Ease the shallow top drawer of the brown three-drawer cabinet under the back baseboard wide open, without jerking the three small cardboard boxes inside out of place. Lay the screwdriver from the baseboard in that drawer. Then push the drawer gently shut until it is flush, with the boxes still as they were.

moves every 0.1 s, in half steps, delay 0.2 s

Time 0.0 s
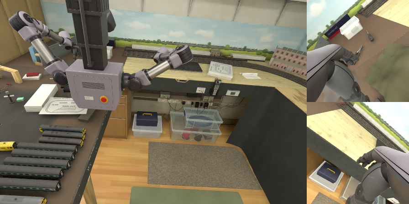C535 R523648595500600500501500600096t515488623i526605624m505606625r484606622l460602603e552576496 L346636594500600500499500400096t515512623i526395624m505394625r484394622l460398603e323552498

hold
B501498501
B504492503
B508484506
B512476509
B515469512
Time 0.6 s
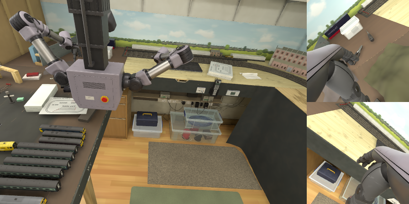C535 R526648598500600500499500600096t515488623i526605624m505606625r484606622l460602603e555576499 L348636595500600500501500400096t515512623i526395624m505394625r484394622l460398603e326552498

B519461516
B523454518
B526449520
B528445521
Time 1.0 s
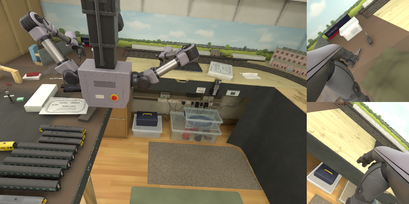C535 R537648611500600500495500600096t515488623i526605624m505606625r484606622l460602603e570576512 L360636600500600500505500400096t515512623i526395624m505394625r484394622l460398603e340552501

B530441523
B532437525
B533435526
B532436525
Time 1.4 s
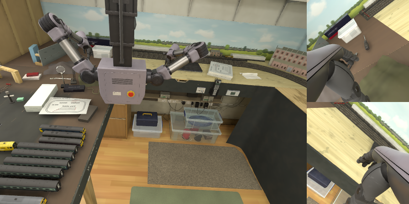C535 R552648631500600500488500599096t515488623i526605624m505606625r484606622l460602603e591576534 L377636608500600500512500401096t515512623i526395624m505394625r484394622l460398603e363552508

B532437525
B532437525
B532438525
B530441523
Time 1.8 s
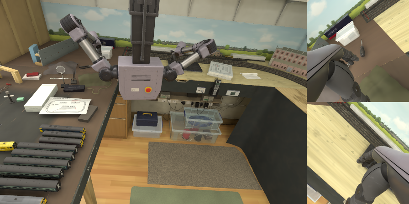C535 R565648651500600500482500598096t515488623i526605624m505606625r484606622l460602603e613576560 L391636616500600500518500402096t515512623i526395624m505394625r484394622l460398603e387552517

B527445522
B524450519
B522456517
B519463514
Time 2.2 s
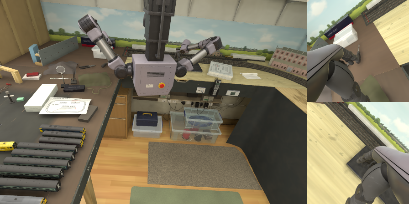C535 R577648671500600500475500597096t515488623i526605624m505606625r484606622l460602603e630576583 L406636626500600500525500403096t515512623i526395624m505394625r484394622l460398603e408552527

B515470512
B511478509
B507486506
hold
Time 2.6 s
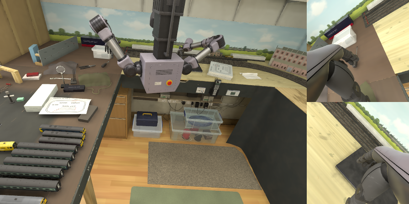C535 R583648683500600500472500596096t515488623i526605624m505606625r484606622l460602603e639576597 L413636632500600500528500404096t515512623i526395624m505394625r484394622l460398603e419552533

hold
hold
hold
hold
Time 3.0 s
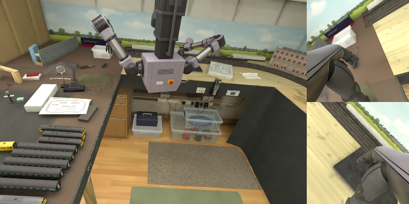C535 R583648684500600500471500596096t515488623i526605624m505606625r484606622l460602603e640576599 L414636632500600500529500404096t515512623i526395624m505394625r484394622l460398603e420552533

hold
R499500509503498503500t500501500i500499500m500499500r500499500l500499501 L492494495500498500500t500499500i500501500m500501500r500501500l500501501
R499500520505498507500t500504501i500496501m500495500r500495500l501497502 L481486488503496501500t500496501i500504501m500505500r500505500l501503502
R498502530505496509500t500508501i499493501m500492500r501492500l501494503 L469476479505494502500t500492501i499507501m500508500r501508500l501506503
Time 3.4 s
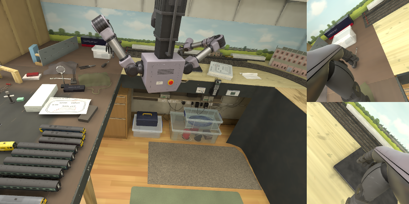C535 R583648685499600501471499596096t515488623i526605625m505606625r484606622l460602603e641576599 L413636632500600500529500404096t515512623i526395625m505394625r484394622l460398603e420553533

R499502539509494512500t500510501i499490501m500490500r501490500l502493504 L463470473507494502500t500490501i499510501m500510500r501510500l502507504
R501502549514492514500t500511500i499489500m500489500r501490500l502492504 L452462467509492501500t500489500i499511500m500511500r501511500l502508504
R503502554516492515500t500511500i499490500m500489500r501489500l502492503 L441458462509490501500t500489500i499510500m500511500r501511500l502508503
R507504559519490517500t500511500i499490500m500489500r501489500l502491502 L434456460513490500500i500505500m500506500r500505500l502508502
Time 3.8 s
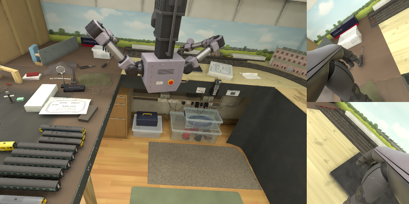C535 R583648695489599508467489594077t515501624i525592626m505593625r485593622l462592608e641579602 L404628625499600506534506406077t515499624i525408626m505407625r485407622l462408608e409563520

R510504562520486520500t500511500i499490500m500489500r501489500l502491501 L431456463515492499500t500489500i500505500m500504500r500505500
R513506559522484520500t500511500i499489500m500489500r501489500l502491499 L431462474518492498500t500498500i500500499m500501500r500501500l500499500
R517506553523484517500t500511500i499490500m500489500r501489500 L431466487518490496500t500498500i500503500m500504500r500504500l500499499
R521508546524484514500t500510500i499489500m500489500r501489500l501494499 L430472500519490493500t500492500i500504500l500498499
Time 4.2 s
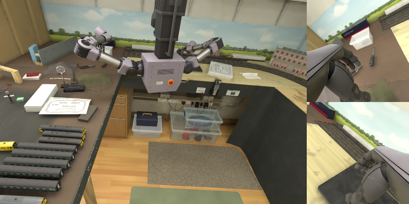C535 R584649708475595520460471587050t515514624i523579626m505580625r486579622l465578610e641584607 L390620620500598518541517410063t515491624i524413625m505412625r486412622l464416610e392594508

R522506537526484512500t500510500i499489500m500489500r501489500l501493500 L429476509521488492500t501481498i499509500m500505499l500500499e463650562
R520504525522486509500t500509500m500489500r501489500l502491500 L440486518518488491500t500501500i500501500m500501500l499497499e473668606
R518502519518490508500t500509500i499494500m500495500r500495500l502490500 L452492526515488488500e487638616
R514500516517490506500t500503500i500495500m500496500r500496500l501495500 L458496530511488490500e501582591
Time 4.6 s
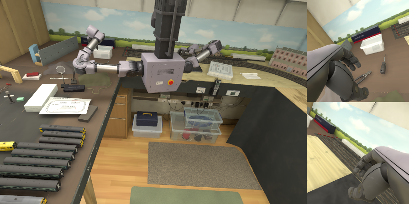C535 R587650715465589531455455577029t515524624i522568626m505568625r487567622l467571609e643591610 L378615622504595531548525416046t516479624i524419625m505416625r486415622l465419611e384627521

R516502513520490508500t500504500m500498500l501496500 L453502541512484485500e512572602
R520500514524488508500t500503499i500497499 L449508557513480478500
R522496513528488507500t500499500i500499500l500499500 L453518575512476474500t500501500
R521494510532490505500t500501500 L462526582507474474500
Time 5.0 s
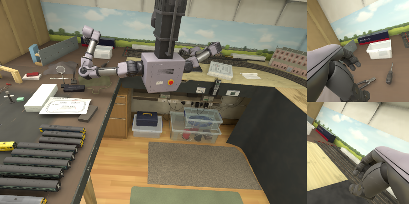C535 R591650719457580542451440564018t515530624i522563625m505563625r488563622l468565609e643594612 L368615633513590541562525425060t515490624i524416625m505415625r486415622l465418611e386644544

R521492505532494507500i500501500 L473538589501472474500
R521490505532496507500 L483544587497472475500
R519486506532500505500 L492552588492470477500
R518484504532502505500 L498560588488470479500
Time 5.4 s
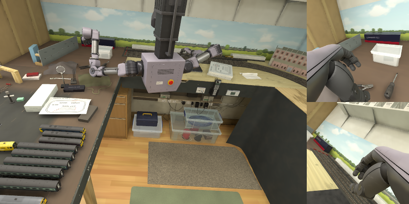C535 R595648720452568555452427548018t515531624i522563625m505563625r488563622l468565609e645599612 L363622648521587545576514437060t515491624i524416625m505415625r486415622l465418611e397651572

R516482503531504504500 L509564584484470485500
R516482503531508504500 L514570580481468488500
R516480503530510502500 L520572572478468493500
R517480500529512502500 L523572562477470500500
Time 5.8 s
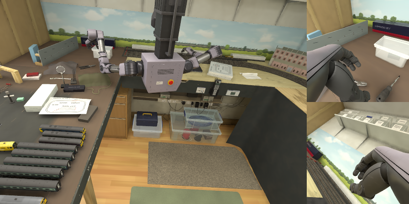C535 R599643722453550573456415529018t515531624i522563625m505563625r488563622l468565609e646601611 L365636668523589539590496456060t515491624i524416625m505415625r486415622l465418611e412651593

R517482500529516502500 L524572555474472505500
R515482501526520501500 L524570547474474512500
R513484500523522500500 L526568542472476517500
R512484498521524499500 L525566533473480520500
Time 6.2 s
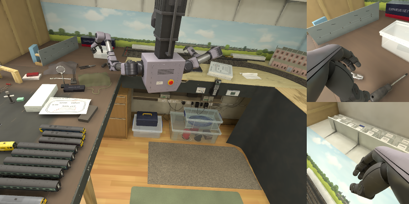C535 R602639723461535585459411518018t515531624i522563625m505563625r488563622l468565609e647602611 L369649677515595528596493473060t515491624i524416625m505415625r486415622l465418611e426650604

R511488496516524498500 L523560528475486524500
R509492495513524495500 L519556523477490525500
R506498493509520497500 L515546518482492521500
R502498495505516496500 L512540515486496520500
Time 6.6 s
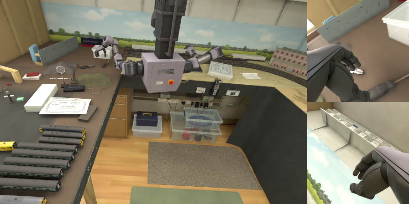C535 R605636722477524594460409514018t515531624i522563625m505563625r488563622l468565609e648602609 L373662683497599511599504485060t515491624i524416625m505415625r486415622l465418611e437649610

R501500496503514497500 L508532510491498516500
R501502496501510497500 L507530506493500511500
R499502498501506497500 L503520503496500506500
hold
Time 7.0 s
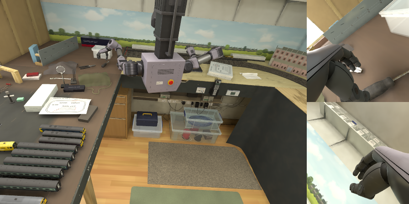C535 R606636721487522597460410515018t515531624i522563625m505563625r488563622l468565609e648602608 L375669685486599503598514486060t515491624i524416625m505415625r486415622l465418611e442651611

R498498501500500500500
R500500500
hold
hold
L500508500t500497500i500502500m500502500r500502500
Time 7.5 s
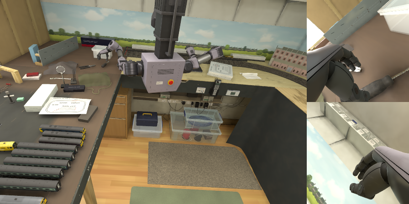C535 R606636721488522597460410515018t515531624i522563625m505563625r488563622l468565609e648602609 L375670685485599502598515486060t515491624i524416625m505415625r486415622l465418611e442652611

L501520502t500495500i500505500m500505500r500505500l500499498
L501532502t500495500l500502498
L501540502t500496500i500505500m500505500r500505500l501504498
L501546502499500498500t500493500m500502500
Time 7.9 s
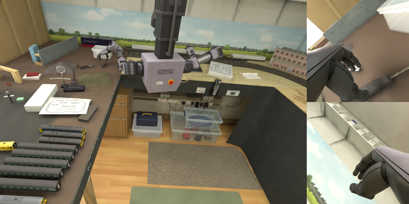C535 R606636721488522597460410515018t515531624i522563625m505563625r488563622l468565609e648602609 L375675685485599502598515486051t515486624i523420625m505420625r486419622l465420610e443653611

L501546502t499500500i500501500r500501500l500501500
L501538502t500498500i500502500m500501500r500501500
L500532500t500502500i500501500
L500524500
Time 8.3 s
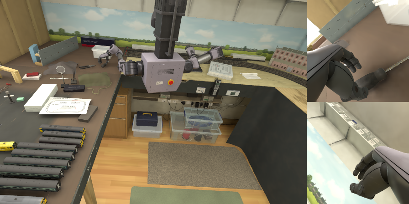C535 R606636721488522597460410515018t515531624i522563625m505563625r488563622l468565609e648602609 L375683686486599502598514486047t515484624i523422625m505421625r486421622l465421609e443656610

L500520500t500501500
L500512500
hold
hold
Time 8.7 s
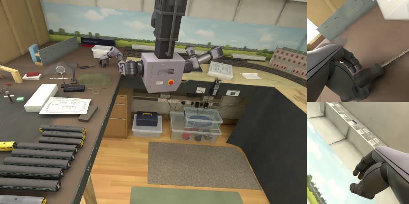C535 R606636721488522597460410515018t515531624i522563625m505563625r488563622l468565609e648602609 L375687686486599502598514486047t515484624i523423625m505422625r486422622l465421609e443657609

Lt500498500i500502500m500502500r500502500l500502500
Lt500495500i500505500m500505500r500505500l501505500
Lm500505500l501505500
Lt500495500i500505500m500505500r500505500l501505500
Lt500496500i500505500m500505500r500505500l501505500
Lt500496500i500505500m500505500r500505500l501505500
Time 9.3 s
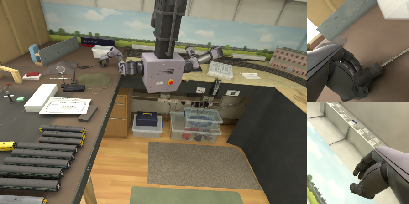C535 R606636721488522597460410515018t515531624i522563625m505563625r488563622l468565609e648602609 L375687686486599502598514486037t515480624i523428625m505427625r487427622l466426609e443657609

Lt500496500i499505500m500505500r500505500l501505500
Lt500500499i499506500m500505500r500505500l501505500
Lt501493498i500504499m500502499r501506500l501505500
Lt502478494i499509497m500504498
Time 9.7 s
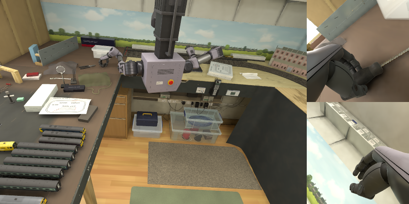C535 R606636721488522597460410515018t515531624i522563625m505563625r488563622l468565609e648602609 L375687686486599502598514486031t515478625i522432626m505432626r487432622l468432609e443657609

Lt504464488i499515495m500506497
Lt504463486i499517494m500508497r500506498
L500498500i498519493m500510496l500501500
L501488502t503466487i498521493m500511496r501507498l500502500
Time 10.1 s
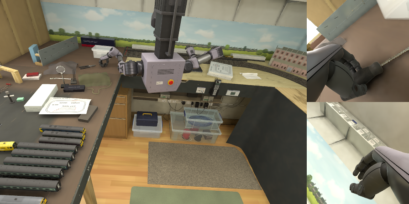C535 R606636721488522597460410515018t515531624i522563625m505563625r488563622l468565609e648602609 L375687685486599502598514486027t515474624i522433626m505432625r488435622l468436609e443657609

L501478502
L498468501
L498460501500502500500
L497448497500504500500
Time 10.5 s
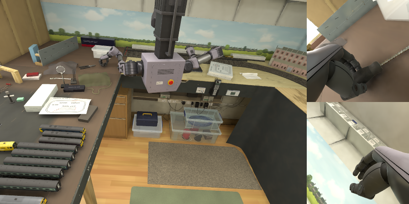C535 R606636721488522597460410515018t515531624i522563625m505563625r488563622l468565609e648602609 L376683686486599502598514486027t515475624i522433625m505433625r488436622l469438609e443656610

L497434492499506498500
L495418487501512496500
L496404482500518494500
L499398473499524492500
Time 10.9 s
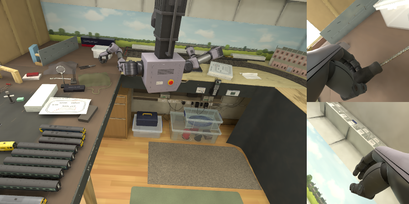C535 R606636721488522597460410515018t515531624i522563625m505563625r488563622l468565609e648602609 L375670684487599503597513481027t515475624i522433625m505433625r488437622l469438609e441653610

L503396467502530493500
L503396463502532495500
L506398459502534495500
L506400459503534497500
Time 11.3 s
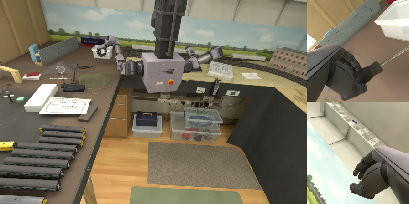C535 R606636721488522597460410515018t515531624i522563625m505563625r488563622l468565609e648602609 L375651679492600505593509465027t515475624i522433625m505433625r488437622l469438609e437650610

L507410461503530497500
L505424466503522497500
L505438473504516499500
L503454480504512499500
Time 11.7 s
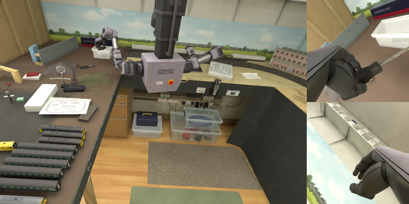C535 R606636721488522597460410515018t515531624i522563625m505563625r488563622l468565609e648602609 L377630670496600509582508443027t515475624i522433625m505433625r488437622l469438609e431644609

L503468486501508497500
L500484494
L499494498
hold
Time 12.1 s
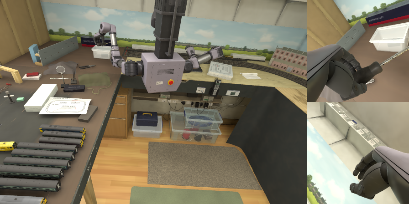C535 R606636721488522597460410515018t515531624i522563625m505563625r488563622l468565609e648602609 L378623667497599510578508438027t515475624i522433625m505433625r488437622l469438609e429640608

hold
B499501501
B498502506
B497503513
Lt502465486i498520493m500509497 B496505521
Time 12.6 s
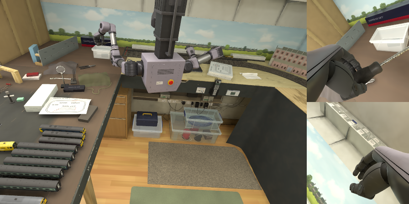C535 R605636721488522597460410515018t515531624i522563625m505563625r488563622l468565609e647602609 L377623666498599510579508439027t515475624i522433625m505433625r488437622l469438609e428640607

B494507528
B492508534
B490509540
B489511546
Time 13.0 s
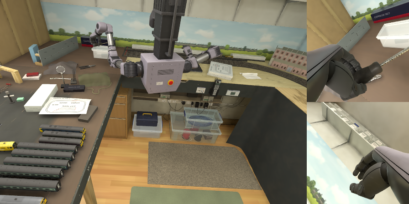C535 R589636724480522596459410512018t515531624i522563625m505563625r488563622l468565609e640601615 L366623651497599510583508445027t515475624i522433625m505433625r488436622l469438609e421640597

B488512553
B486514560
B484515564
B483516569
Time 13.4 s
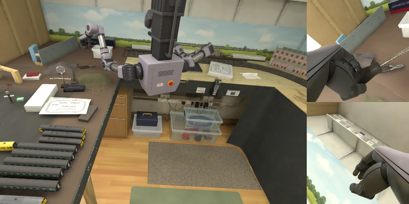C535 R558636725466522592457410506018t515531624i522563625m505563625r488563622l468565609e625601625 L348623620495599509590508458027t514475624i522433625m505433625r488436622l469438609e411640574

B482516572
B482517576
B481518580
Lr501507497 B480519582
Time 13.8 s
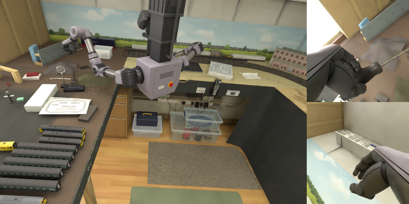C535 R520636720450522584457410498018t515531624i522563625m505563625r488563622l468565609e600601635 L333623578494599509597508475027t514475624i522433625m505433625r488436622l469438609e402640540

B479519586
B478519587
B478520588
B478520589
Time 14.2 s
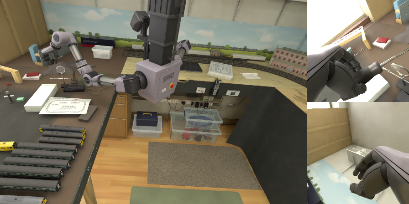C535 R467636700430522568459410487018t515531624i522563625m505563625r488563622l468565609e571601639 L325623513492599507600508502027t514475624i522433625m505433625r488436621l469438609e401640500

Lr500506498 B479520589
B479519586
B479519584
B480518583
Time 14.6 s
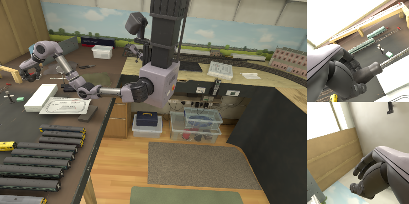C535 R423636668415522547464410476018t515531624i522563625m505563625r488563622l468565609e539601636 L334623450490599504596508528027t514475624i522433625m505433625r488436621l469438609e411640458

B481518580
B481518578
B482517574
B483516571
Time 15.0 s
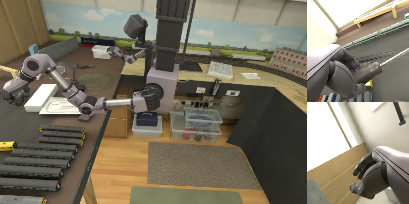C535 R391636630406522526471410468018t515531624i522563625m505563625r488563622l468565609e512601626 L356623398489599502587508549027t514475624i522433625m505433625r488436621l469438609e429640423

B484515567
B486514560
B487513555
Lt504466486 B488512550
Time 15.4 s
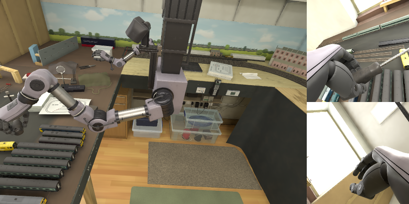C535 R374636597403522509476410464018t515531624i522563625m505563625r488563622l468565609e491601613 L380623363489599500577508564027t514475624i522433625m505433625r488436622l469438609e450640398

B489510544
B491508537
B493507531
B495506524
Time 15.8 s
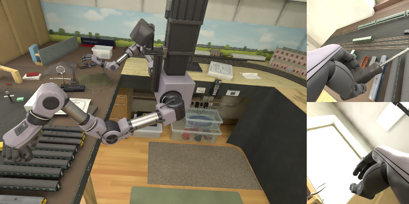C535 R365636570403522495482410461018t515531624i522563625m505563625r488563622l468565609e479601603 L404623338489599498567508574026t515474624i522433625m505433625r488436621l469438609e467640384

B496504517
B498502510
hold
hold
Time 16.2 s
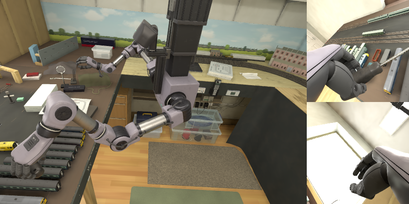C535 R362636556403522489484410460018t515531624i522563625m505563625r488563622l468565609e475601598 L416623328490599498562508578026t515474624i522433625m505433625r488436621l469438609e474640378

hold
hold
hold
R506500498499502503500 L499504504499502503500
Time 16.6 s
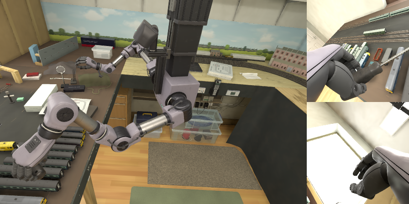C535 R362636556403522488484410460018t515531624i522563625m505563625r488563622l468565609e474602598 L416623328490599498562508578026t515474624i522433625m505433625r488436621l469438609e474640379

R513500495496502506500 L502510510497504503500
R521500494495504508500 L502518516495506504500
R526500495493506509500 L503524520496508506500
R534502494490508512500 L503532525493510509500
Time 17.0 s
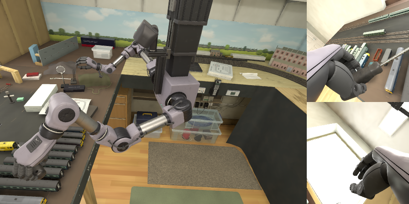C535 R363636556402519489486409462018t515531624i522563625m505563625r488563622l468565609e476604599 L416624329488599496563510577026t515474624i522433625m505433625r488436621l469438609e475644379

R542506493488508515500 L507538530491512512500
R552510491487512516500 L509546537490514514500
R561514492483514517500e524562519 L511552543490514514500
R573522495481518518500e517546513 L515558546488516515500
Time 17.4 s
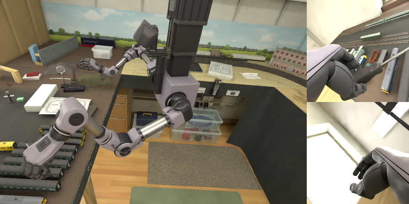C535 R372636554400508496494405471018t515531624i522563625m505563625r488563622l468565609e481614604 L416632336479597491568521570026t515474624i522433625m505433625r488436621l469438609e479658381

R583528499480522516500e531576514 L515562548489518517500
R589534506480526514500e551606517 L520564548490518519500
R590538512479528512500e565622510 L524560549490518519500
R588542519481530511500e571622502 L525560551490518519500
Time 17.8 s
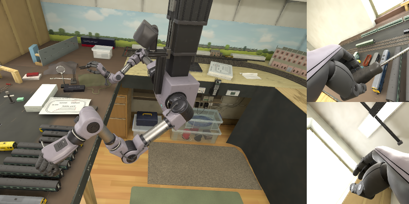C535 R387640554400498508500401483018t515531624i522563625m505563625r488563622l468565609e487629607 L419643344468594486572533560026t515474624i522433625m505433625r488436621l469438609e489677387

R588544525484532508500e578622493 L526558552492518518500
R584548531488534507500e587614481 L528556554494520517500
R579548535489534504500e592608471 L530552553494520517500
R575552541491536503500 L532552552492520518500
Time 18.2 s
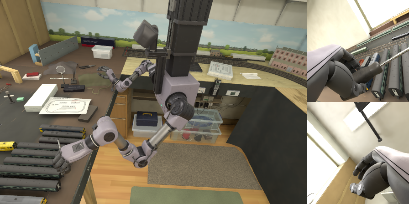C535 R408650560406494534505400496018t515531624i522563625m505563625r488563622l468565609e504654606 L424656356452587485574549546026t515474624i522433625m505433625r488436621l469438609e505694394

R573552543494536502500 L533552556492522518500
R570556545498536501500 L535552555494522517500
R567558544502536499500 L535548555495520517500
R566560542501536497500 L534548553495520515500
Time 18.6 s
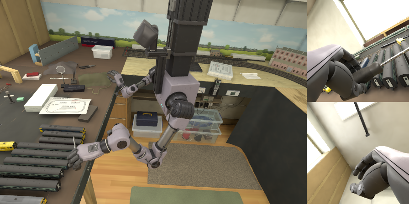C535 R422660569417495555506400500018t515531624i522563625m505563625r488563622l468565609e523672597 L430666366441580487573559533026t515474624i522433625m505433625r488436621l469438609e526705403

R566566542503538497500 L537550555493520515500
R563570539503538497500 L538552552493520515500
R562576535502536495500 L539552549493518515500
R556576531501536496500 L539550543492514514500
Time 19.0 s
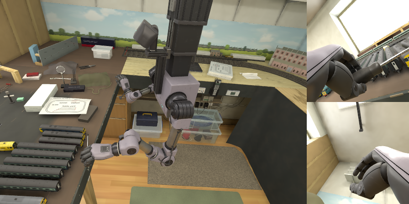C535 R437673579434495575504400496018t515531624i522563625m505563625r488563622l468565609e539684584 L437676378431572492570569520026t515474624i522433625m505433625r488436621l469438609e547709413

R555580527499536496500 L539548541491512512500
R548578521497532499500 L533542533493510511500
R543576514496530499500 L531540527495506508500
R533564509494526500500 L527534520496504506500
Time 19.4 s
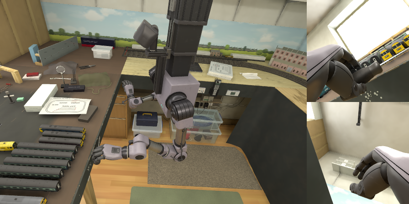C535 R449689585455496589500400496018t515531624i522563625m505563625r488563622l468565609e546692569 L445686387424565495564576508026t515474624i522433625m505433625r488436621l469438609e565708422

R525552506494522500500 L521528516496502506500
R518538504496518501500 L514522510t505466487m500509498
R511526502496512501500 L511516507498500501500
R504514501 L506506504498500501500
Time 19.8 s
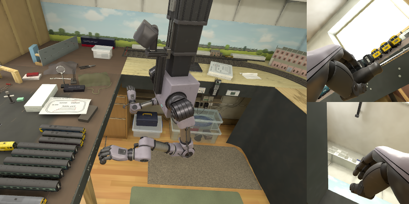C535 R457702587471499596500400499018t515531624i522563625m505563625r488563622l468565609e546697560 L450692391421561494561579504026t515474624i522433625m505433625r488436621l469438609e574706426

hold
hold
hold
hold
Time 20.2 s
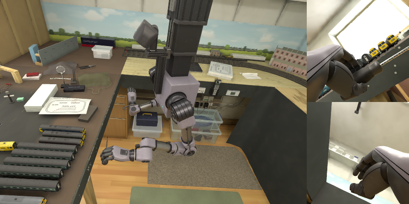C535 R458705587475500597500400500018t515531624i522563625m505563625r488563622l468565609e545698559 L451694392421561494560580503026t516475624i522433625m505433625r488436621l469438609e575705427

L500500500
R500504500 L500506500
R500514500e500514500 L500514500e499514498
R500524500e501528502 L500524500e499528498
R500532500e501538502 L500532500t503466487m500509497e497540499
R500540500e500542500 L500540500e500542500
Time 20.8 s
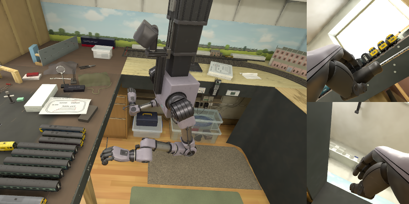C535 R458707587475500597500400500018t515531624i522563625m505563625r488563622l468565609e545701559 L451696392421561494561580503026t516475624i522433625m505433625r488436621l469438609e575708427

R500552500e499546496 L500550500e502544499
R500554500e496546495 L500554500e504542499
R500548500e497544497 L500548500e502542499
R500544500e500544500 L500544500e500544500
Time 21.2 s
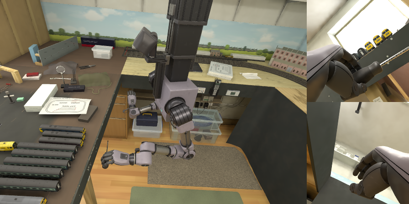C535 R458716587475500597500400500018t515531624i522563625m505563625r488563622l468565609e545710558 L451705392421561494560580503026t515475624i522433625m505433625r488436621l469438609e575717427

R500546500e499546498 L500546500e500544500
R500542500e500542500 L500542500e500542500
R500542500e500542500 L500542500e500542500
R500540500e501542502 L500540500e500542500
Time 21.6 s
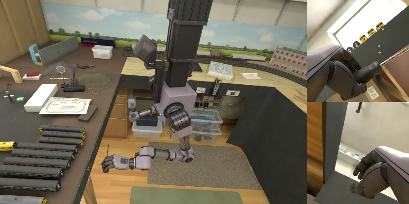C535 R458727587475500597500400500018t515531624i522563625m505563625r488563622l468565609e545719558 L451716392421561494560580503026t515475624i522433625m505433625r488436621l469438609e575726427

R500542500e500544500 L500542500e500544500
R500542500e500544500 L500542500e500544500
R500542500e500544500 L500542500e500542500
R500542500e500542500 L500540500e500544500
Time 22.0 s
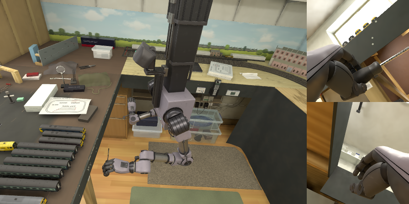C535 R458735587475500597500400500018t515531624i522563625m505563625r488563622l468565609e545728558 L451724392421561494560580503026t515475624i522433625m505433625r488436621l469438609e575735427

R500542500e500544500 L500542500e500544500
R500544500e500544500 L500544500e500544500
R500544500e498544501 L500544500e500544500
R500542500e500544500 L500542500e500544500
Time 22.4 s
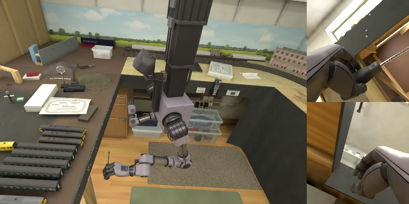C535 R458744587475500597500400500018t515531624i522563625m505563625r488563622l468565609e545737558 L451733392421561494560580503026t515475624i522433625m505433625r488436621l469438609e575744427

R500542500e500544500 L500542500e500544500
R500546500e499546498 L500546500t502466487e500544500
R500544500e500544500 L500542500e500544500
R500542500e500544500 L500542500e500544500
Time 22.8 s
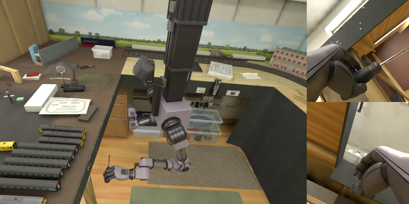C535 R458754587475500597500400500018t515531624i522563625m505563625r488563622l468565609e545746558 L451743392421561494560580503026t515475624i522433625m505433625r488436621l469438609e575753427

R500540500e501542502 L500540500e498544501
R500536500e501542504 L500536500e496544501
R500526500e502534506 L500524500e496538499
R500516500e501522504 L500516500e497526499
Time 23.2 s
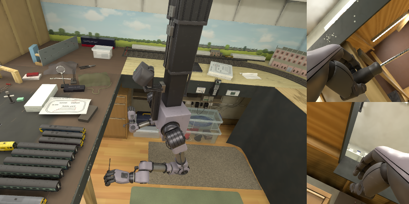C535 R458763587475500597500400500018t515531624i522563625m505563625r488563622l468565609e545755559 L451752392421561494560580503026t514475624i522433625m505433625r488436621l469438609e575762427

hold
hold
R499502503
R493504511503502501500
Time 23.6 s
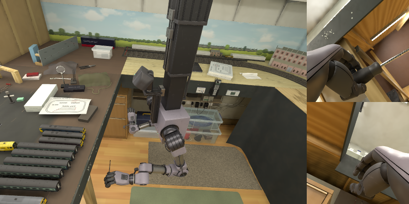C535 R458764587475500597500400500018t515531624i522563625m505563625r488563622l468565609e545758559 L451753392421561494560580503026t514475624i522433625m505433625r488436621l469438609e575765427

R485506523
R474506535505502502500
R466506547507502502500
R457506556510506503500
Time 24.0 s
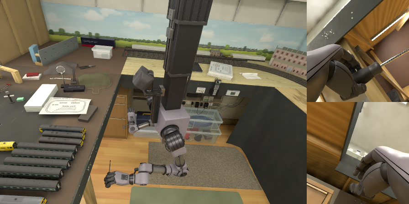C535 R455765592476498597501400498018t515531624i522563625m505563625r488563622l468565609e541758563 L451754392421561494561580503026t514475624i522433625m505433625r488436621l469438609e575765427

R445504565508508504500
R436500570505510502500 L498500501
R431498574504510501500
R429498579501512497500
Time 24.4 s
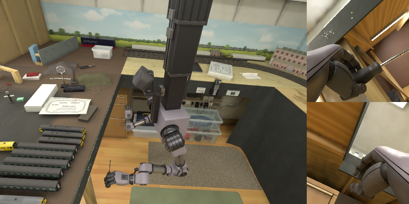C535 R446766603480492598503400492018t515531624i522563625m505563625r488563622l468565609e526757571 L451754392421561494561580503026t514475624i522433625m505433625r488436621l469438609e575765427

R427498580497512497500
R432498582495510498500
R442498581493508498500
R456500578492508496500 Lt504466487r500506498
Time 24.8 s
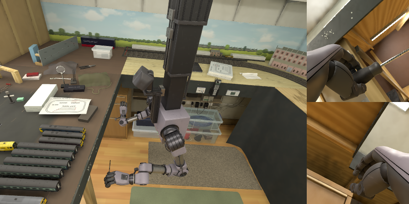C535 R432765620488491599501400491018t515531624i522563625m505563625r488563622l468565609e508754575 L451754392421561494560580503026t514475624i522433625m505433625r488436621l469438609e575765427

R470502569490506497500
R483502557493504498500
R493502545496502499500
R497500533
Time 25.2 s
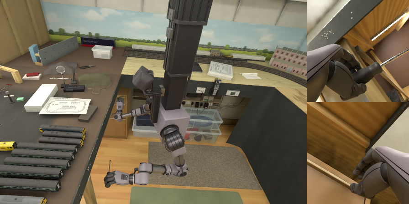C535 R424765635493495600500400495018t515531624i522563625m505563625r488563622l468565609e498750577 L451754392421561494560580503026t514475624i522433625m505433625r488436621l469438609e575765427

R500500523498500501500
R501500521
R502500516
R500500513
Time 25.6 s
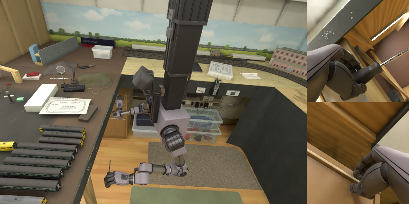C535 R424765642494496600500400496017t515531624i522563625m505563625r488563622l468565609e496749579 L451754392421561494560580503026t515475624i522433625m505433625r488436621l469438609e575765427

hold
hold
R501500508t500503500i500497500m500498501r500496500l501497500
R500500506t500505500i500496500m500497501r500494500l501496500
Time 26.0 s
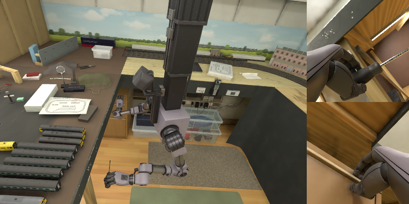C535 R424765642494496600500400496017t515531624i522563625m505563624r488563622l468565609e495748579 L451754391421561494561580503026t515475624i522433625m505433625r488436621l469438609e575765427

Ri500495500m500497501l501495500
Rt500504500i500495500m500497501r501494500l501495500
Rt500504500i500495500m500496501r500499499l501495500
Rt500504500i500499500l501495500
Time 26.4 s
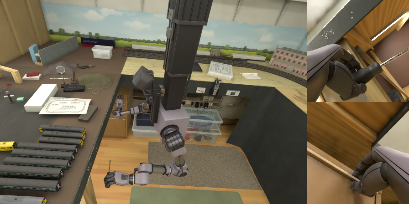C535 R424765642494496600500400496010t515536624i522559626m505561625r488559622l469559609e495748579 L451754391421561494560580503026t515475624i522433625m505433625r488436621l469438609e575765427

Rt500504500i500500499m500496500r500500499l501495500
Rt500505500m500495500l501496500
Rt499500500i500498500m500500501l500499500
R503502508498500501500t501512495i499491498m500498499r500498499
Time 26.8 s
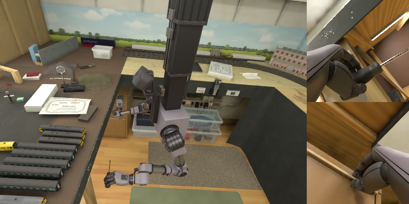C535 R424765642494496600500400496004t515539625i522559625m505558625r488559622l471553609e495748579 L451754391421561494560580503026t515475624i522433625m505433625r488436621l469438609e575765427

Rt503525487i499484494m500495497r500496498
Rt505534481i498479491m500491496r500494498
Rt505532482m500491496r500495498
Rt505532483
Lt505466487m500510496r500505498
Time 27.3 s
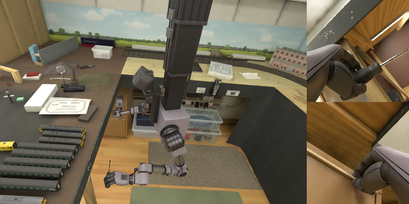C535 R424765642494496600501400496001t515542623i521557625m505558625r488558621l471554609e495748579 L451754391421561494560580503026t515475624i522433625m505433625r488436621l469438609e575765427

R502502506
R503502501
R501502497
R502502495
hold
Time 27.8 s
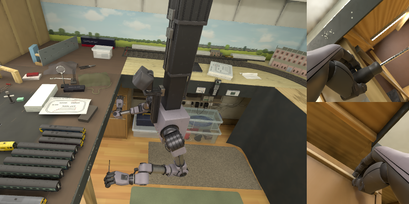C535 R424765642494497600500400497001t515542623i521557625m505558625r488558621l471554609e496749579 L451754392421561494560580503026t516475624i522433625m505433625r488436621l469438609e575765427

R501502491
R502502489
R502502489
R502502489
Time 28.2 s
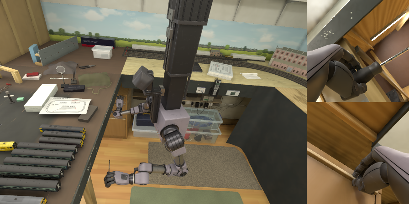C535 R424765642494497600500400497001t515542623i521557625m505558625r488558621l471554609e496749579 L451754392421561494560580503026t516475624i522433625m505433625r488436621l469438609e575765427

R502502487
R502502482
hold
Lt503466487i499521492r500504499
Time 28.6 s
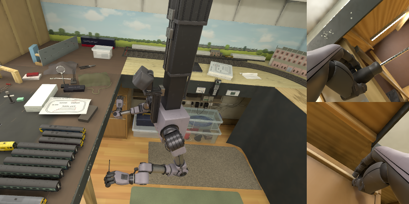C535 R424765641494497600500400497001t515541624i521557625m505558625r488558621l471554609e496749579 L451754392421561494560580504026t516475624i522433625m505433625r488436621l469438609e575765427

R502502482
R501502474t506531483
R502502465
R502502459
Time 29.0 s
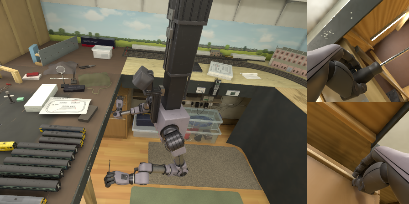C535 R424765640494497600500400497001t515541624i521557625m505558625r488558621l471554609e497749578 L451754392421561494560580504026t515475624i522434625m505433625r488436621l469438609e575765427

R502502452
R500502449
R501502440
R501502432
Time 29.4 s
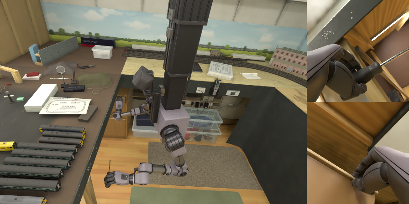C535 R424765631494497600500400497001t515542623i521557625m505558625r488558621l471554609e499752576 L451754392421561494560580503026t515475624i522434625m505433625r488436621l469438609e575765427

R501502421
R501502416
R503502414
R502502412
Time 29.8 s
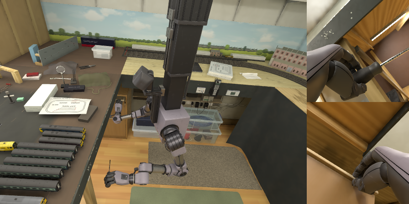C535 R424765617494497600500400497001t515542623i521557625m505558625r488558621l471554609e502757570 L451754392421561494560580504026t515475624i522434625m505433625r488436621l469438609e575765427

R502502412
R501502415
R501502415
R501502415
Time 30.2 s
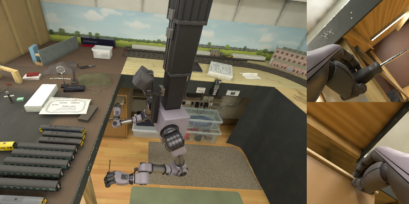C535 R424765600494497600500400497001t515542623i521557625m505558625r488558621l471554609e505763558 L451754392421561494560580503026t515475624i522434625m505433625r488436621l469438609e575765427

R501502415
R501502415
R502502418
R502502423
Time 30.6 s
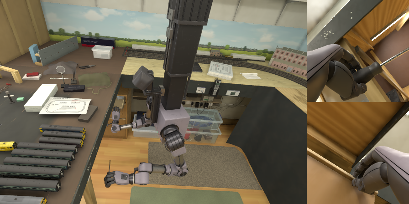C535 R424765585494497600500400497001t515542623i521557625m505558625r488558621l471554609e506767545 L451754392421561494560580503026t515475624i522434625m505433625r488436621l469438609e575765427

R501502432
R501502440
R500502449t506530484i498480491m500490495
R501502457
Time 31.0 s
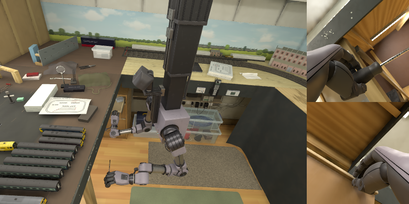C535 R424765569494497600500400497001t515542623i521557625m505558625r488558621l471554609e506769532 L451754392421561494560580503026t515475624i522434625m505433625r488436621l469438609e575765427

R502502470
R501502480
R500502489
hold
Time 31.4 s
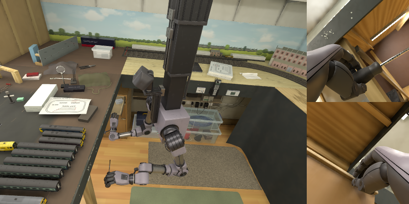C535 R424765563494497600500400497001t515542623i521557625m505558625r488558621l471554609e506769527 L451754392421561494560580503026t515475624i522434625m505433625r488436621l469438609e575765427

hold
hold
R504502499t503516494i499490496m500495498r500497499
R506502498t501500500i500499500m500499500r500499500
Rt500499500i500501500m500501500r500501500l500501500
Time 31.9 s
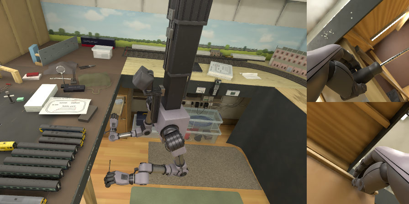C535 R424765562494497600500400497002t515541624i521557626m505558625r488558621l471554609e506769526 L451754392421561494560580503026t515475624i522434625m505433625r488436621l469438609e575765427

Rr500501500
R506504500t500500499i500501499m500501499r500501500l500502500
R508502497m500501500r500501500l500502500
R510500488t500495500i500504500m500505500r500505500l499505500
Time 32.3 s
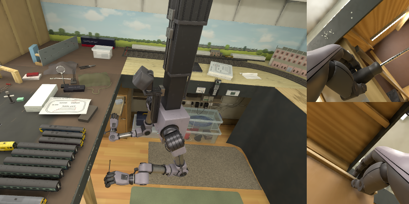C535 R425765562494497600500400497006t516540624i522560626m505560625r488560622l470555609e507769526 L451754392421561494560580503026t515475624i522434625m505433625r488436621l469438609e575765427

R518500479t499491501i501507500m500508500r499506499l498508500
R536498476503502501500t499491501i501506500m500506500r499506500
R556496479504502501500i500502500m500502500r500502500l499507500
R578496491504502501500t500497500m500499500
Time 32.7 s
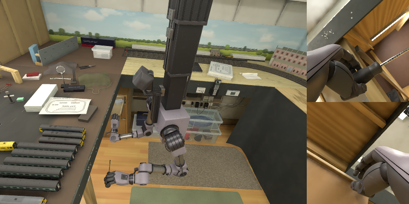C535 R429765558495497600501400497019t515532624i522566625m505567625r488566621l469562609e511770523 L451754392421561494560580503026t515475624i522434625m505433625r488436621l469438609e575765427

R594496500505500502500m500498500r500499500
R599498508i500499500m500498500r500499500
R596500512502498499500
R583502512501496497500
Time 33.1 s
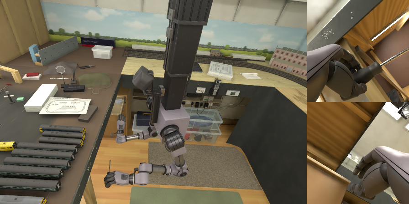C535 R447764558495494600502400494021t515530624i522565626m505565625r488566621l468566609e528769522 L451754392421561494561580503026t515475624i522434625m505433625r488436621l469438609e575765427

R567504509499494498500
R550504507
R534504505498496501500
R516502503
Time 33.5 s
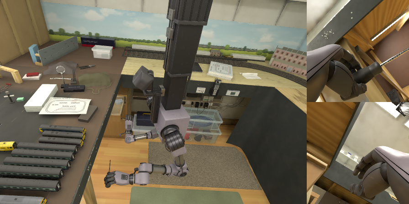C535 R462764560491495599500400495020t515530624i522565626m505565625r488565621l468566609e544765523 L451754392421561494561580503026t515475624i522434625m505433625r488436621l469438609e575765427

R504500501500500500500
hold
hold
Lt503467488
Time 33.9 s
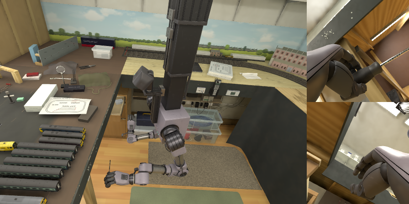C535 R464765560490495599500400495020t515530624i522565626m505565625r488565621l468566609e547765523 L451754392421561494560580503026t515475624i522434625m505433625r488436621l469438609e575765427

B500498495
B499494487
B497489478
R499500504 B496485469
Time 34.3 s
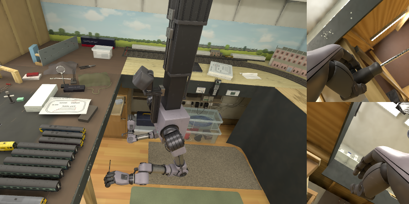C535 R465765562492495600500400495020t515530624i522565626m505565625r488565621l468566609e547765524 L450754394421561495561580502026t514475624i522434625m505433625r488436621l469438609e574765427

B495480460
B494477451
B492473444
B491470436
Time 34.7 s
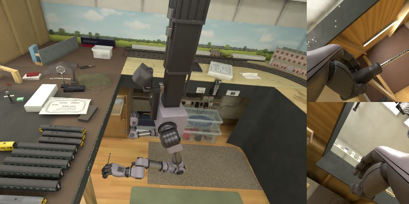C535 R477765581505495600500400495020t515530624i522565626m505565625r488565621l468566609e552765531 L440754416421561505560580494026t514475624i522434625m505433625r488436621l469438609e568765432

B490467431
B490465425
B489463421
B488461417
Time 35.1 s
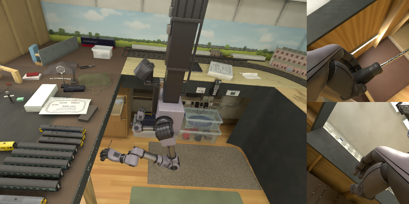C535 R500765607525495597499400495020t515530624i522565626m505565625r488565621l468566609e563765542 L430754453423561521558580482026t514475624i522434625m505433625r488436621l469438609e560765442

B488460417
B488460416
B487460414
B487460415
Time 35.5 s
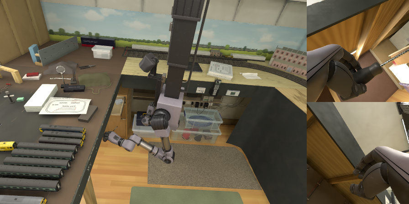C535 R535765630548495588498400496020t515530624i522565626m505565625r488565621l468566609e580765552 L429754498431561539552580469026t514475624i522434625m505433625r488436621l469438609e552765456

B488462419
B489463421
B490465425
B490467429
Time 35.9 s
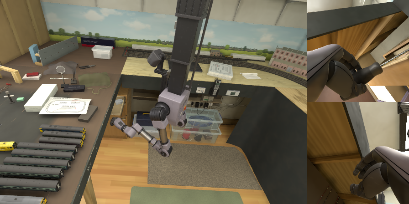C535 R572765644567495574497400496020t515530624i522565626m505565625r488565621l468566609e598765558 L439754541442561554543579457026t514475624i522434625m505433625r488436621l469438609e548765471

B491470437
B492473444
B494477452
Lt504466487m500509497r500504499 B495481459
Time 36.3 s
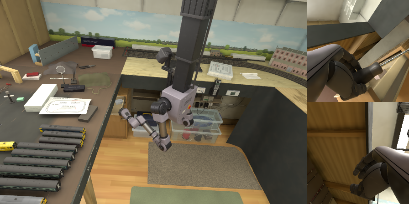C535 R600765649578495562496400497020t515530624i522565626m505565625r488565621l468566609e613765559 L451754568452561563536579451026t514475624i522434625m505433625r488436621l469438609e548765484

B496485467
B497489477
B499493486
hold
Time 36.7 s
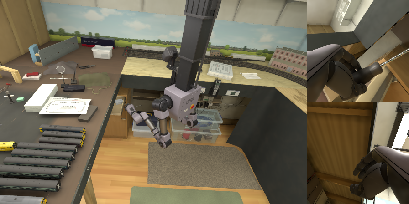C535 R617765649584495554496400497020t515530624i522565626m505565625r488565621l468566609e621765559 L461754584459561568530580448026t514475624i522434625m505433625r488436621l469438609e548765490

hold
hold
hold
hold
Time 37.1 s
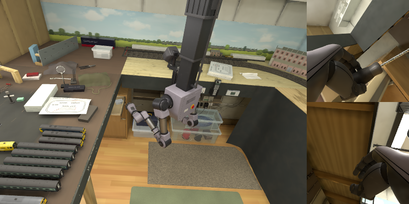C535 R617765649584495553496400497020t515530624i522565626m505565625r488565621l468566609e621765559 L461754585459561568530580447026t514475624i522434625m505433625r488436621l469438609e548765490

hold
hold
hold
L489502504497498497500
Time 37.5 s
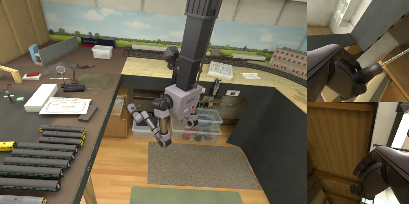C535 R618765649584495553496400497020t515530624i522565626m505565625r488565621l468566609e621765559 L461754585459561568530580447026t514475624i522434625m505433625r488436621l469438609e548765490

L476504511492496495500
L461504516490492491500
L449504519489490487500
L437504519487484483500
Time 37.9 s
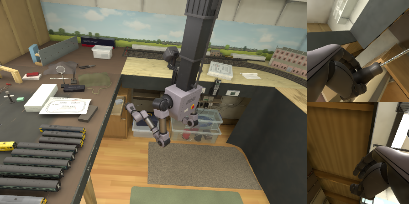C535 R618765649584495553496400497020t515530624i522565626m505565625r488565621l468566609e622765559 L456755587460566563536575445026t514475624i522434625m505433625r488436621l469438609e544767495

L427506521486480480500
L418504521487476477500
L415504518487474475500t505466488i499520493
L414506515487472475500
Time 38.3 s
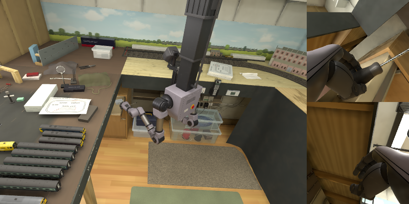C535 R618765649584495553496400497020t515530624i522565626m505565625r488565621l468566609e622765559 L443756591462576553552565444026t514475624i522434625m505433625r488436621l469438609e530770506

L419508511485472478500
L422512509484470478500
L427518510482472479500
L437526508480476480500
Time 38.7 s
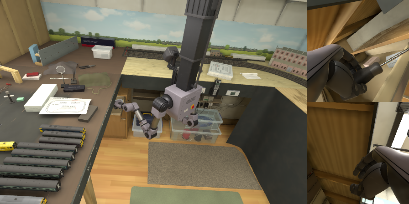C535 R618765649584495553496400497020t515530624i522565626m505565625r488565621l468566609e622765559 L424759593468588535574546452026t515475624i522434625m505433625r488436621l469438609e514768518

L447532507476478481500
L462540506477484483500
L475548507479488484500
L485550506483494489500
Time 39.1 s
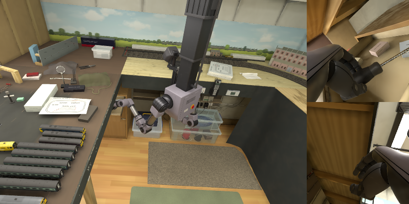C535 R618765649584495553496400497020t515530624i522565626m505565625r488565621l468566609e622765559 L414766593476595519585530457026t515475624i522434625m505433625r488436621l469438609e504764529

L492546503489496493500
L498538501494498496500
L500530500497500497500
L502526499497500499500
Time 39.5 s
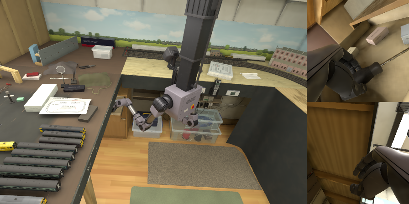C535 R618765649584495553496400497020t515530624i522565626m505565625r488565621l468566609e621765559 L412775594482598510588521458026t515475624i522434625m505433625r488436621l469438609e502763532

L502522499
L502514499
hold
hold
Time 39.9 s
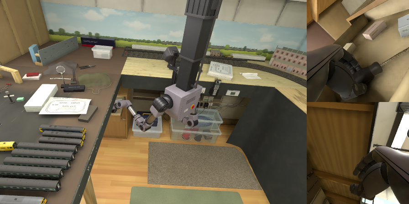C535 R618765649584495553496400497020t515530624i522565626m505565625r488565621l468566609e621765559 L413780593482598509588520458026t515475624i522434625m505433625r488436621l469438609e503763532

Lt502482495i500510497m500505498r500502499
Lt500499500i500501500m500501500r500500501
Lt500501500i500499500m500499500r500499500l500499500
Lr500499500
Lt500501500i500499500m500499500r500499499l500498500
Lm500499500r500499500l500498500
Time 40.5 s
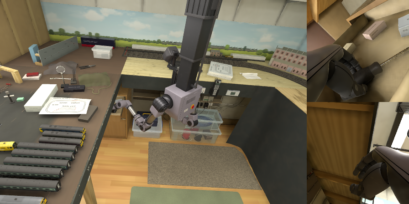C535 R618765649584495553496400497020t515530624i522565626m505565625r488565621l468566609e621765559 L412779593482598509588520457030t515477624i522431626m505431625r488435622l469437609e503763532

Lt500505500i500496500m500495500r500495500l499495500
Lt500509500i501492500m500491500r499490500l498490500
Lt500510500i501491500l498489500
Li500496500m500497500l498492500
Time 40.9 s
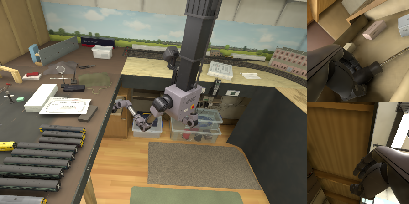C535 R618765649584495553496400497020t515530624i522565626m505565625r488565621l468566609e622765559 L412779593482598509588520457040t516480624i523425626m505425625r487428622l467430609e503763532

Lt499507500i500501500m500501500l499496500
Lt499505500i500502500
L502496499
L501486497
L499472496503500501500t500500501
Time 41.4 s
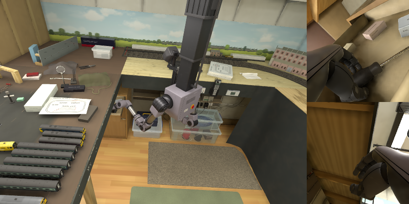C535 R618765649584495553496400497020t515530624i522565626m505565625r488565621l468566609e621765559 L412779593482598509588520458045t515484624i523424626m505424625r487424622l466424609e503763532

L497464492507502502500t500497501
L499458485512502504500t500496500
L501456474517504505500
L503454467520506508500
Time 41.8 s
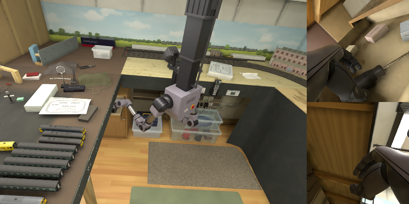C535 R618765649584495553496400497020t515530624i522565626m505565625r488565621l468566609e622765559 L412772592481597513588523458045t515484625i523424626m505424625r487424622l466424609e502763529

L501456463524510513500t500499500
L502458465527514516500
L501460468526518518500
L502466471526518518500
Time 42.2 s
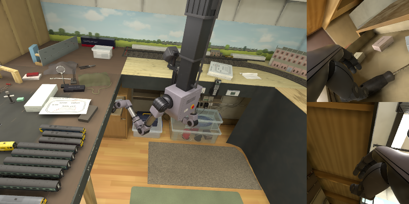C535 R618765649584495553496400497020t515530624i522565626m505565625r488565621l468566609e622765559 L413763586474592530582537457043t515482624i523424626m505424625r487424622l466424609e500765513

L502470476526520518500
L503474480526522518500
L501476480524522519500
L501480478524522519500
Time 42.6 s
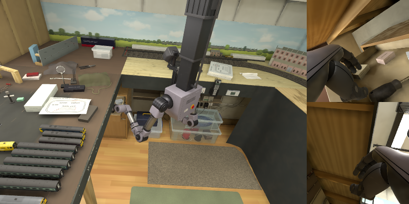C535 R618765649584495553496400497020t515530624i522565626m505565625r488565621l468566609e622765559 L413755581468581550569556454043t515482624i523424626m505424625r487424622l466424609e496761490

L497484475524522519500
L496486472522522520500
L496488467522522520500
L498490465520522520500
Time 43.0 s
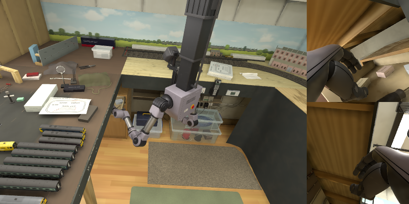C535 R618765649584495553496400497020t515530624i522565626m505565625r488565621l468566609e622765559 L413751577468566567553572455043t515482624i523424626m505424625r487424622l466424609e493752473

L496494459519520523500
L495498453517520524500
L500506447517522524500
L506516440515520522500
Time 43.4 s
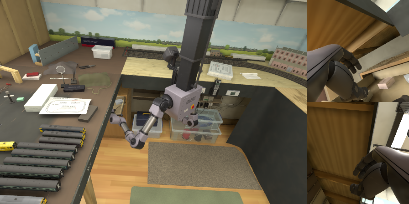C535 R618765649584495553496400497020t515530624i522565626m505565625r488565621l468566609e622765559 L412749570469553579536583458043t515482624i523424626m505424625r487424622l466424609e490743462

L510528435513518523500
L519546436510516522500
L531568444507510519500
L539582462505502513500
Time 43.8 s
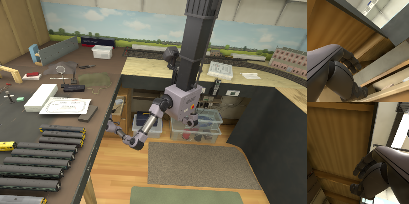C535 R618765649584495553496400497020t515530624i522565626m505565625r488565621l468566609e622765559 L414754556473539588514592463043t515482624i523424626m505424625r487424622l466424609e490740458

L544586486503496508500
L541574506502492499500
L534560517501490496500
L526546518501492496500
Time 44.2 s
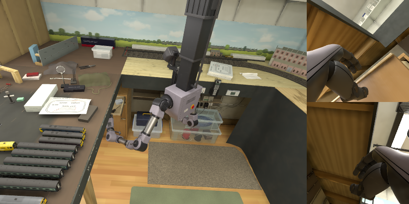C535 R618765649584495553496400497020t515530624i522565626m505565625r488565621l468566609e621765559 L421769551470535589508594465043t515482624i523424626m505424625r487424622l466424609e500749463

L518532515499494496500
L510518511499496498500
L504508505
hold
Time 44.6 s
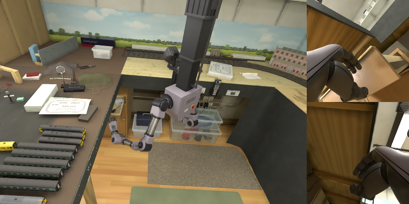C535 R618765649584495553496400497020t515530624i522565626m505565625r488565621l468566609e621765559 L426778555466536587513593466043t515482624i523424626m505424625r487424622l466424609e507755467

hold
hold
L501500508
L501500519
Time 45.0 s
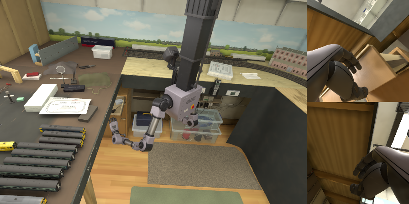C535 R618765649584495553496400497020t515530624i522565626m505565625r488565621l468566609e621765559 L426779555466536587513593466043t515482624i523424626m505424625r487424622l466424609e507755467

L501500525
L499498526
L500500528
L500500530
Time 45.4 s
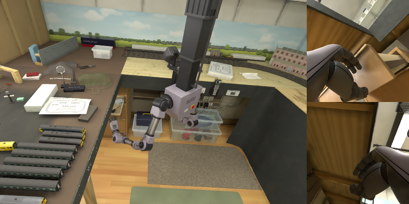C535 R618765649584495553496400497020t515530624i522565626m505565625r488565621l468566609e621765559 L427779559466536587513593466043t515482624i523424626m505424625r487424622l466424609e507757471

L500500540
L499500549i500499500
L500500559
L501500566i500498500
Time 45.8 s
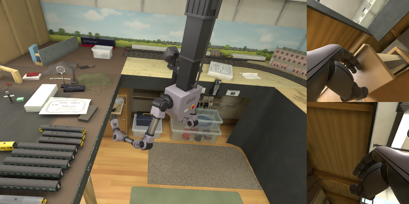C535 R618765649584495553496400497020t515530624i522565626m505565625r488565621l468566609e621765559 L426778566466536587513593467042t515482624i523426625m505424625r487424622l466424609e508760477

L501500572
L501500578
L501500585i500497500
L499500585
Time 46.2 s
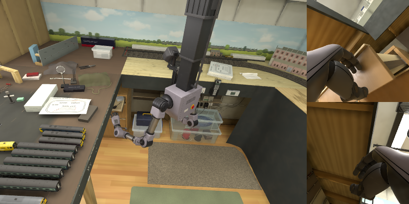C535 R618765649584495553496400497020t515530624i522565626m505565625r488565621l468566609e621765559 L426778582466536587513593467042t515482624i523425625m505424625r487424622l466424609e508764489

L500500587i500497501
L499500585
L500500587i500497501
L499500585i500496501
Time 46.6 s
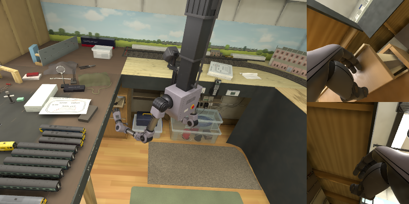C535 R618765649584495553496400497020t515530624i522565626m505565625r488565621l468566609e621765559 L426778599466536587513593467042t515482624i523425625m505424625r487424622l466424609e508767504

L501500585
L501500583
L499500579
L500500575i500496500
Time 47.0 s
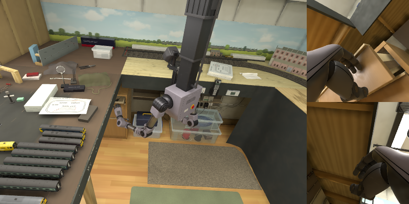C535 R618765649584495553496400497020t515530624i522565626m505565625r488565621l468566609e621765559 L427779616466536587513593467043t515482624i523425626m505424625r487424622l466424609e506766520

L499498566
L499498562
L501500555
L501500549
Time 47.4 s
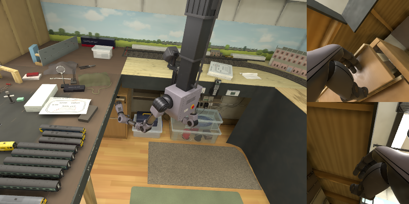C535 R618765649584495553496400497020t515530624i522565626m505565625r488565621l468566609e621765559 L426779628466536587513593467043t515482624i523425625m505424625r487424622l466424609e504763532

L500500540
L500500534
L500498528i500496500
L500500523
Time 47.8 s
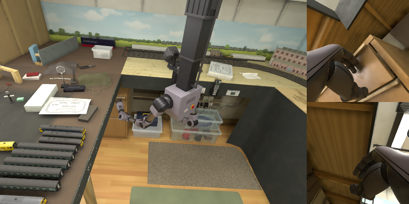C535 R618765649584495553496400497020t515530624i522565626m505565625r488565621l468566609e621765559 L427779637466536587513593467043t515482624i523424625m505424625r487424622l466424609e502760540

L500502517i500501500
L500502511i500502500
L500502511i500503500
hold
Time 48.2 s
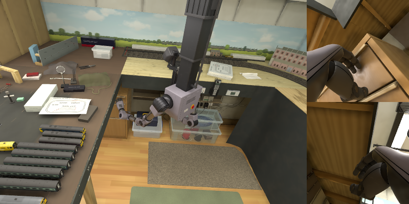C535 R618765649584495553496400497020t515530624i522565626m505565625r488565621l468566609e621765559 L426778640466535587513594467044t515482624i523423625m505424625r487424622l466424609e501758543

hold
hold
L504502494t500502500i500498501m500498500r500498500l500498500
L508502476t500505500i501493501m500495500r500494500l499495500
L512502451t500509500i501490500m500491500r499491500l498492500
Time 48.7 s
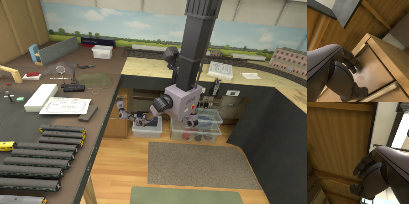C535 R618765649584495553496400497020t515530624i522565626m505565625r488565621l468566609e622765559 L426778640466535587513594467042t515482624i523425625m505424625r487424622l466424609e502759543

L515502431t500511500i501489500m500490500r499490500l498490500
L520502420t500511500i501490500m500490500r499490500
L520500420t500507500
L519500425l499498499
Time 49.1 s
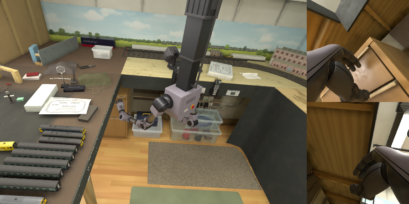C535 R618765649585495553496400497020t515530624i522565626m505565625r488565621l468566609e622765559 L430779627466536587513593466066t515494624i524412626m505413625r486413622l463412609e507765530

L516500434
L513500448
L508500465
L504500482
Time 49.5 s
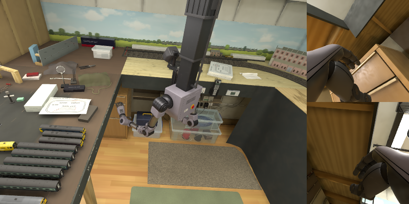C535 R618765649584495553496400497020t515530624i522565626m505565625r488565621l468566609e622765559 L433779613466536587513593466073t515497624i524409626m505410625r485409622l464413610e512768517

hold
hold
hold
hold
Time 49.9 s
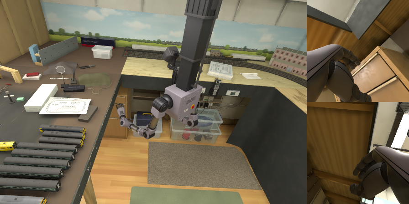C535 R618765649584495553496400497020t515530624i522565626m505565625r488565621l468566609e622765559 L434778611466536587513593466073t515497624i524409626m505410625r485409622l464413610e513768514

hold
hold
hold
hold
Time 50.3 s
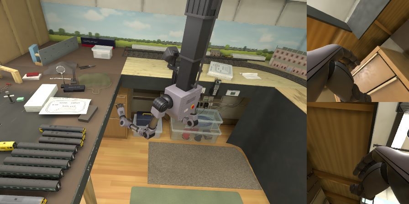C535 R618765649584495553496400497020t515530624i522565626m505565625r488565621l468566609e621765559 L434779611466536587513593466073t515497624i524409626m505410625r485409622l464413610e513768515

hold
hold
hold
hold
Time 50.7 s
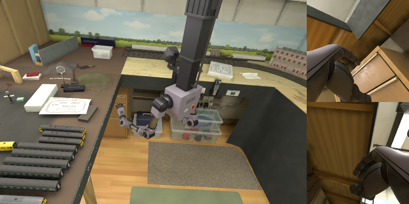C535 R618765649584495553496400497020t515530624i522565626m505565625r488565621l468566609e621765559 L434779611466536587513593466073t515497624i524409626m505410625r485409622l464413610e513768515

done
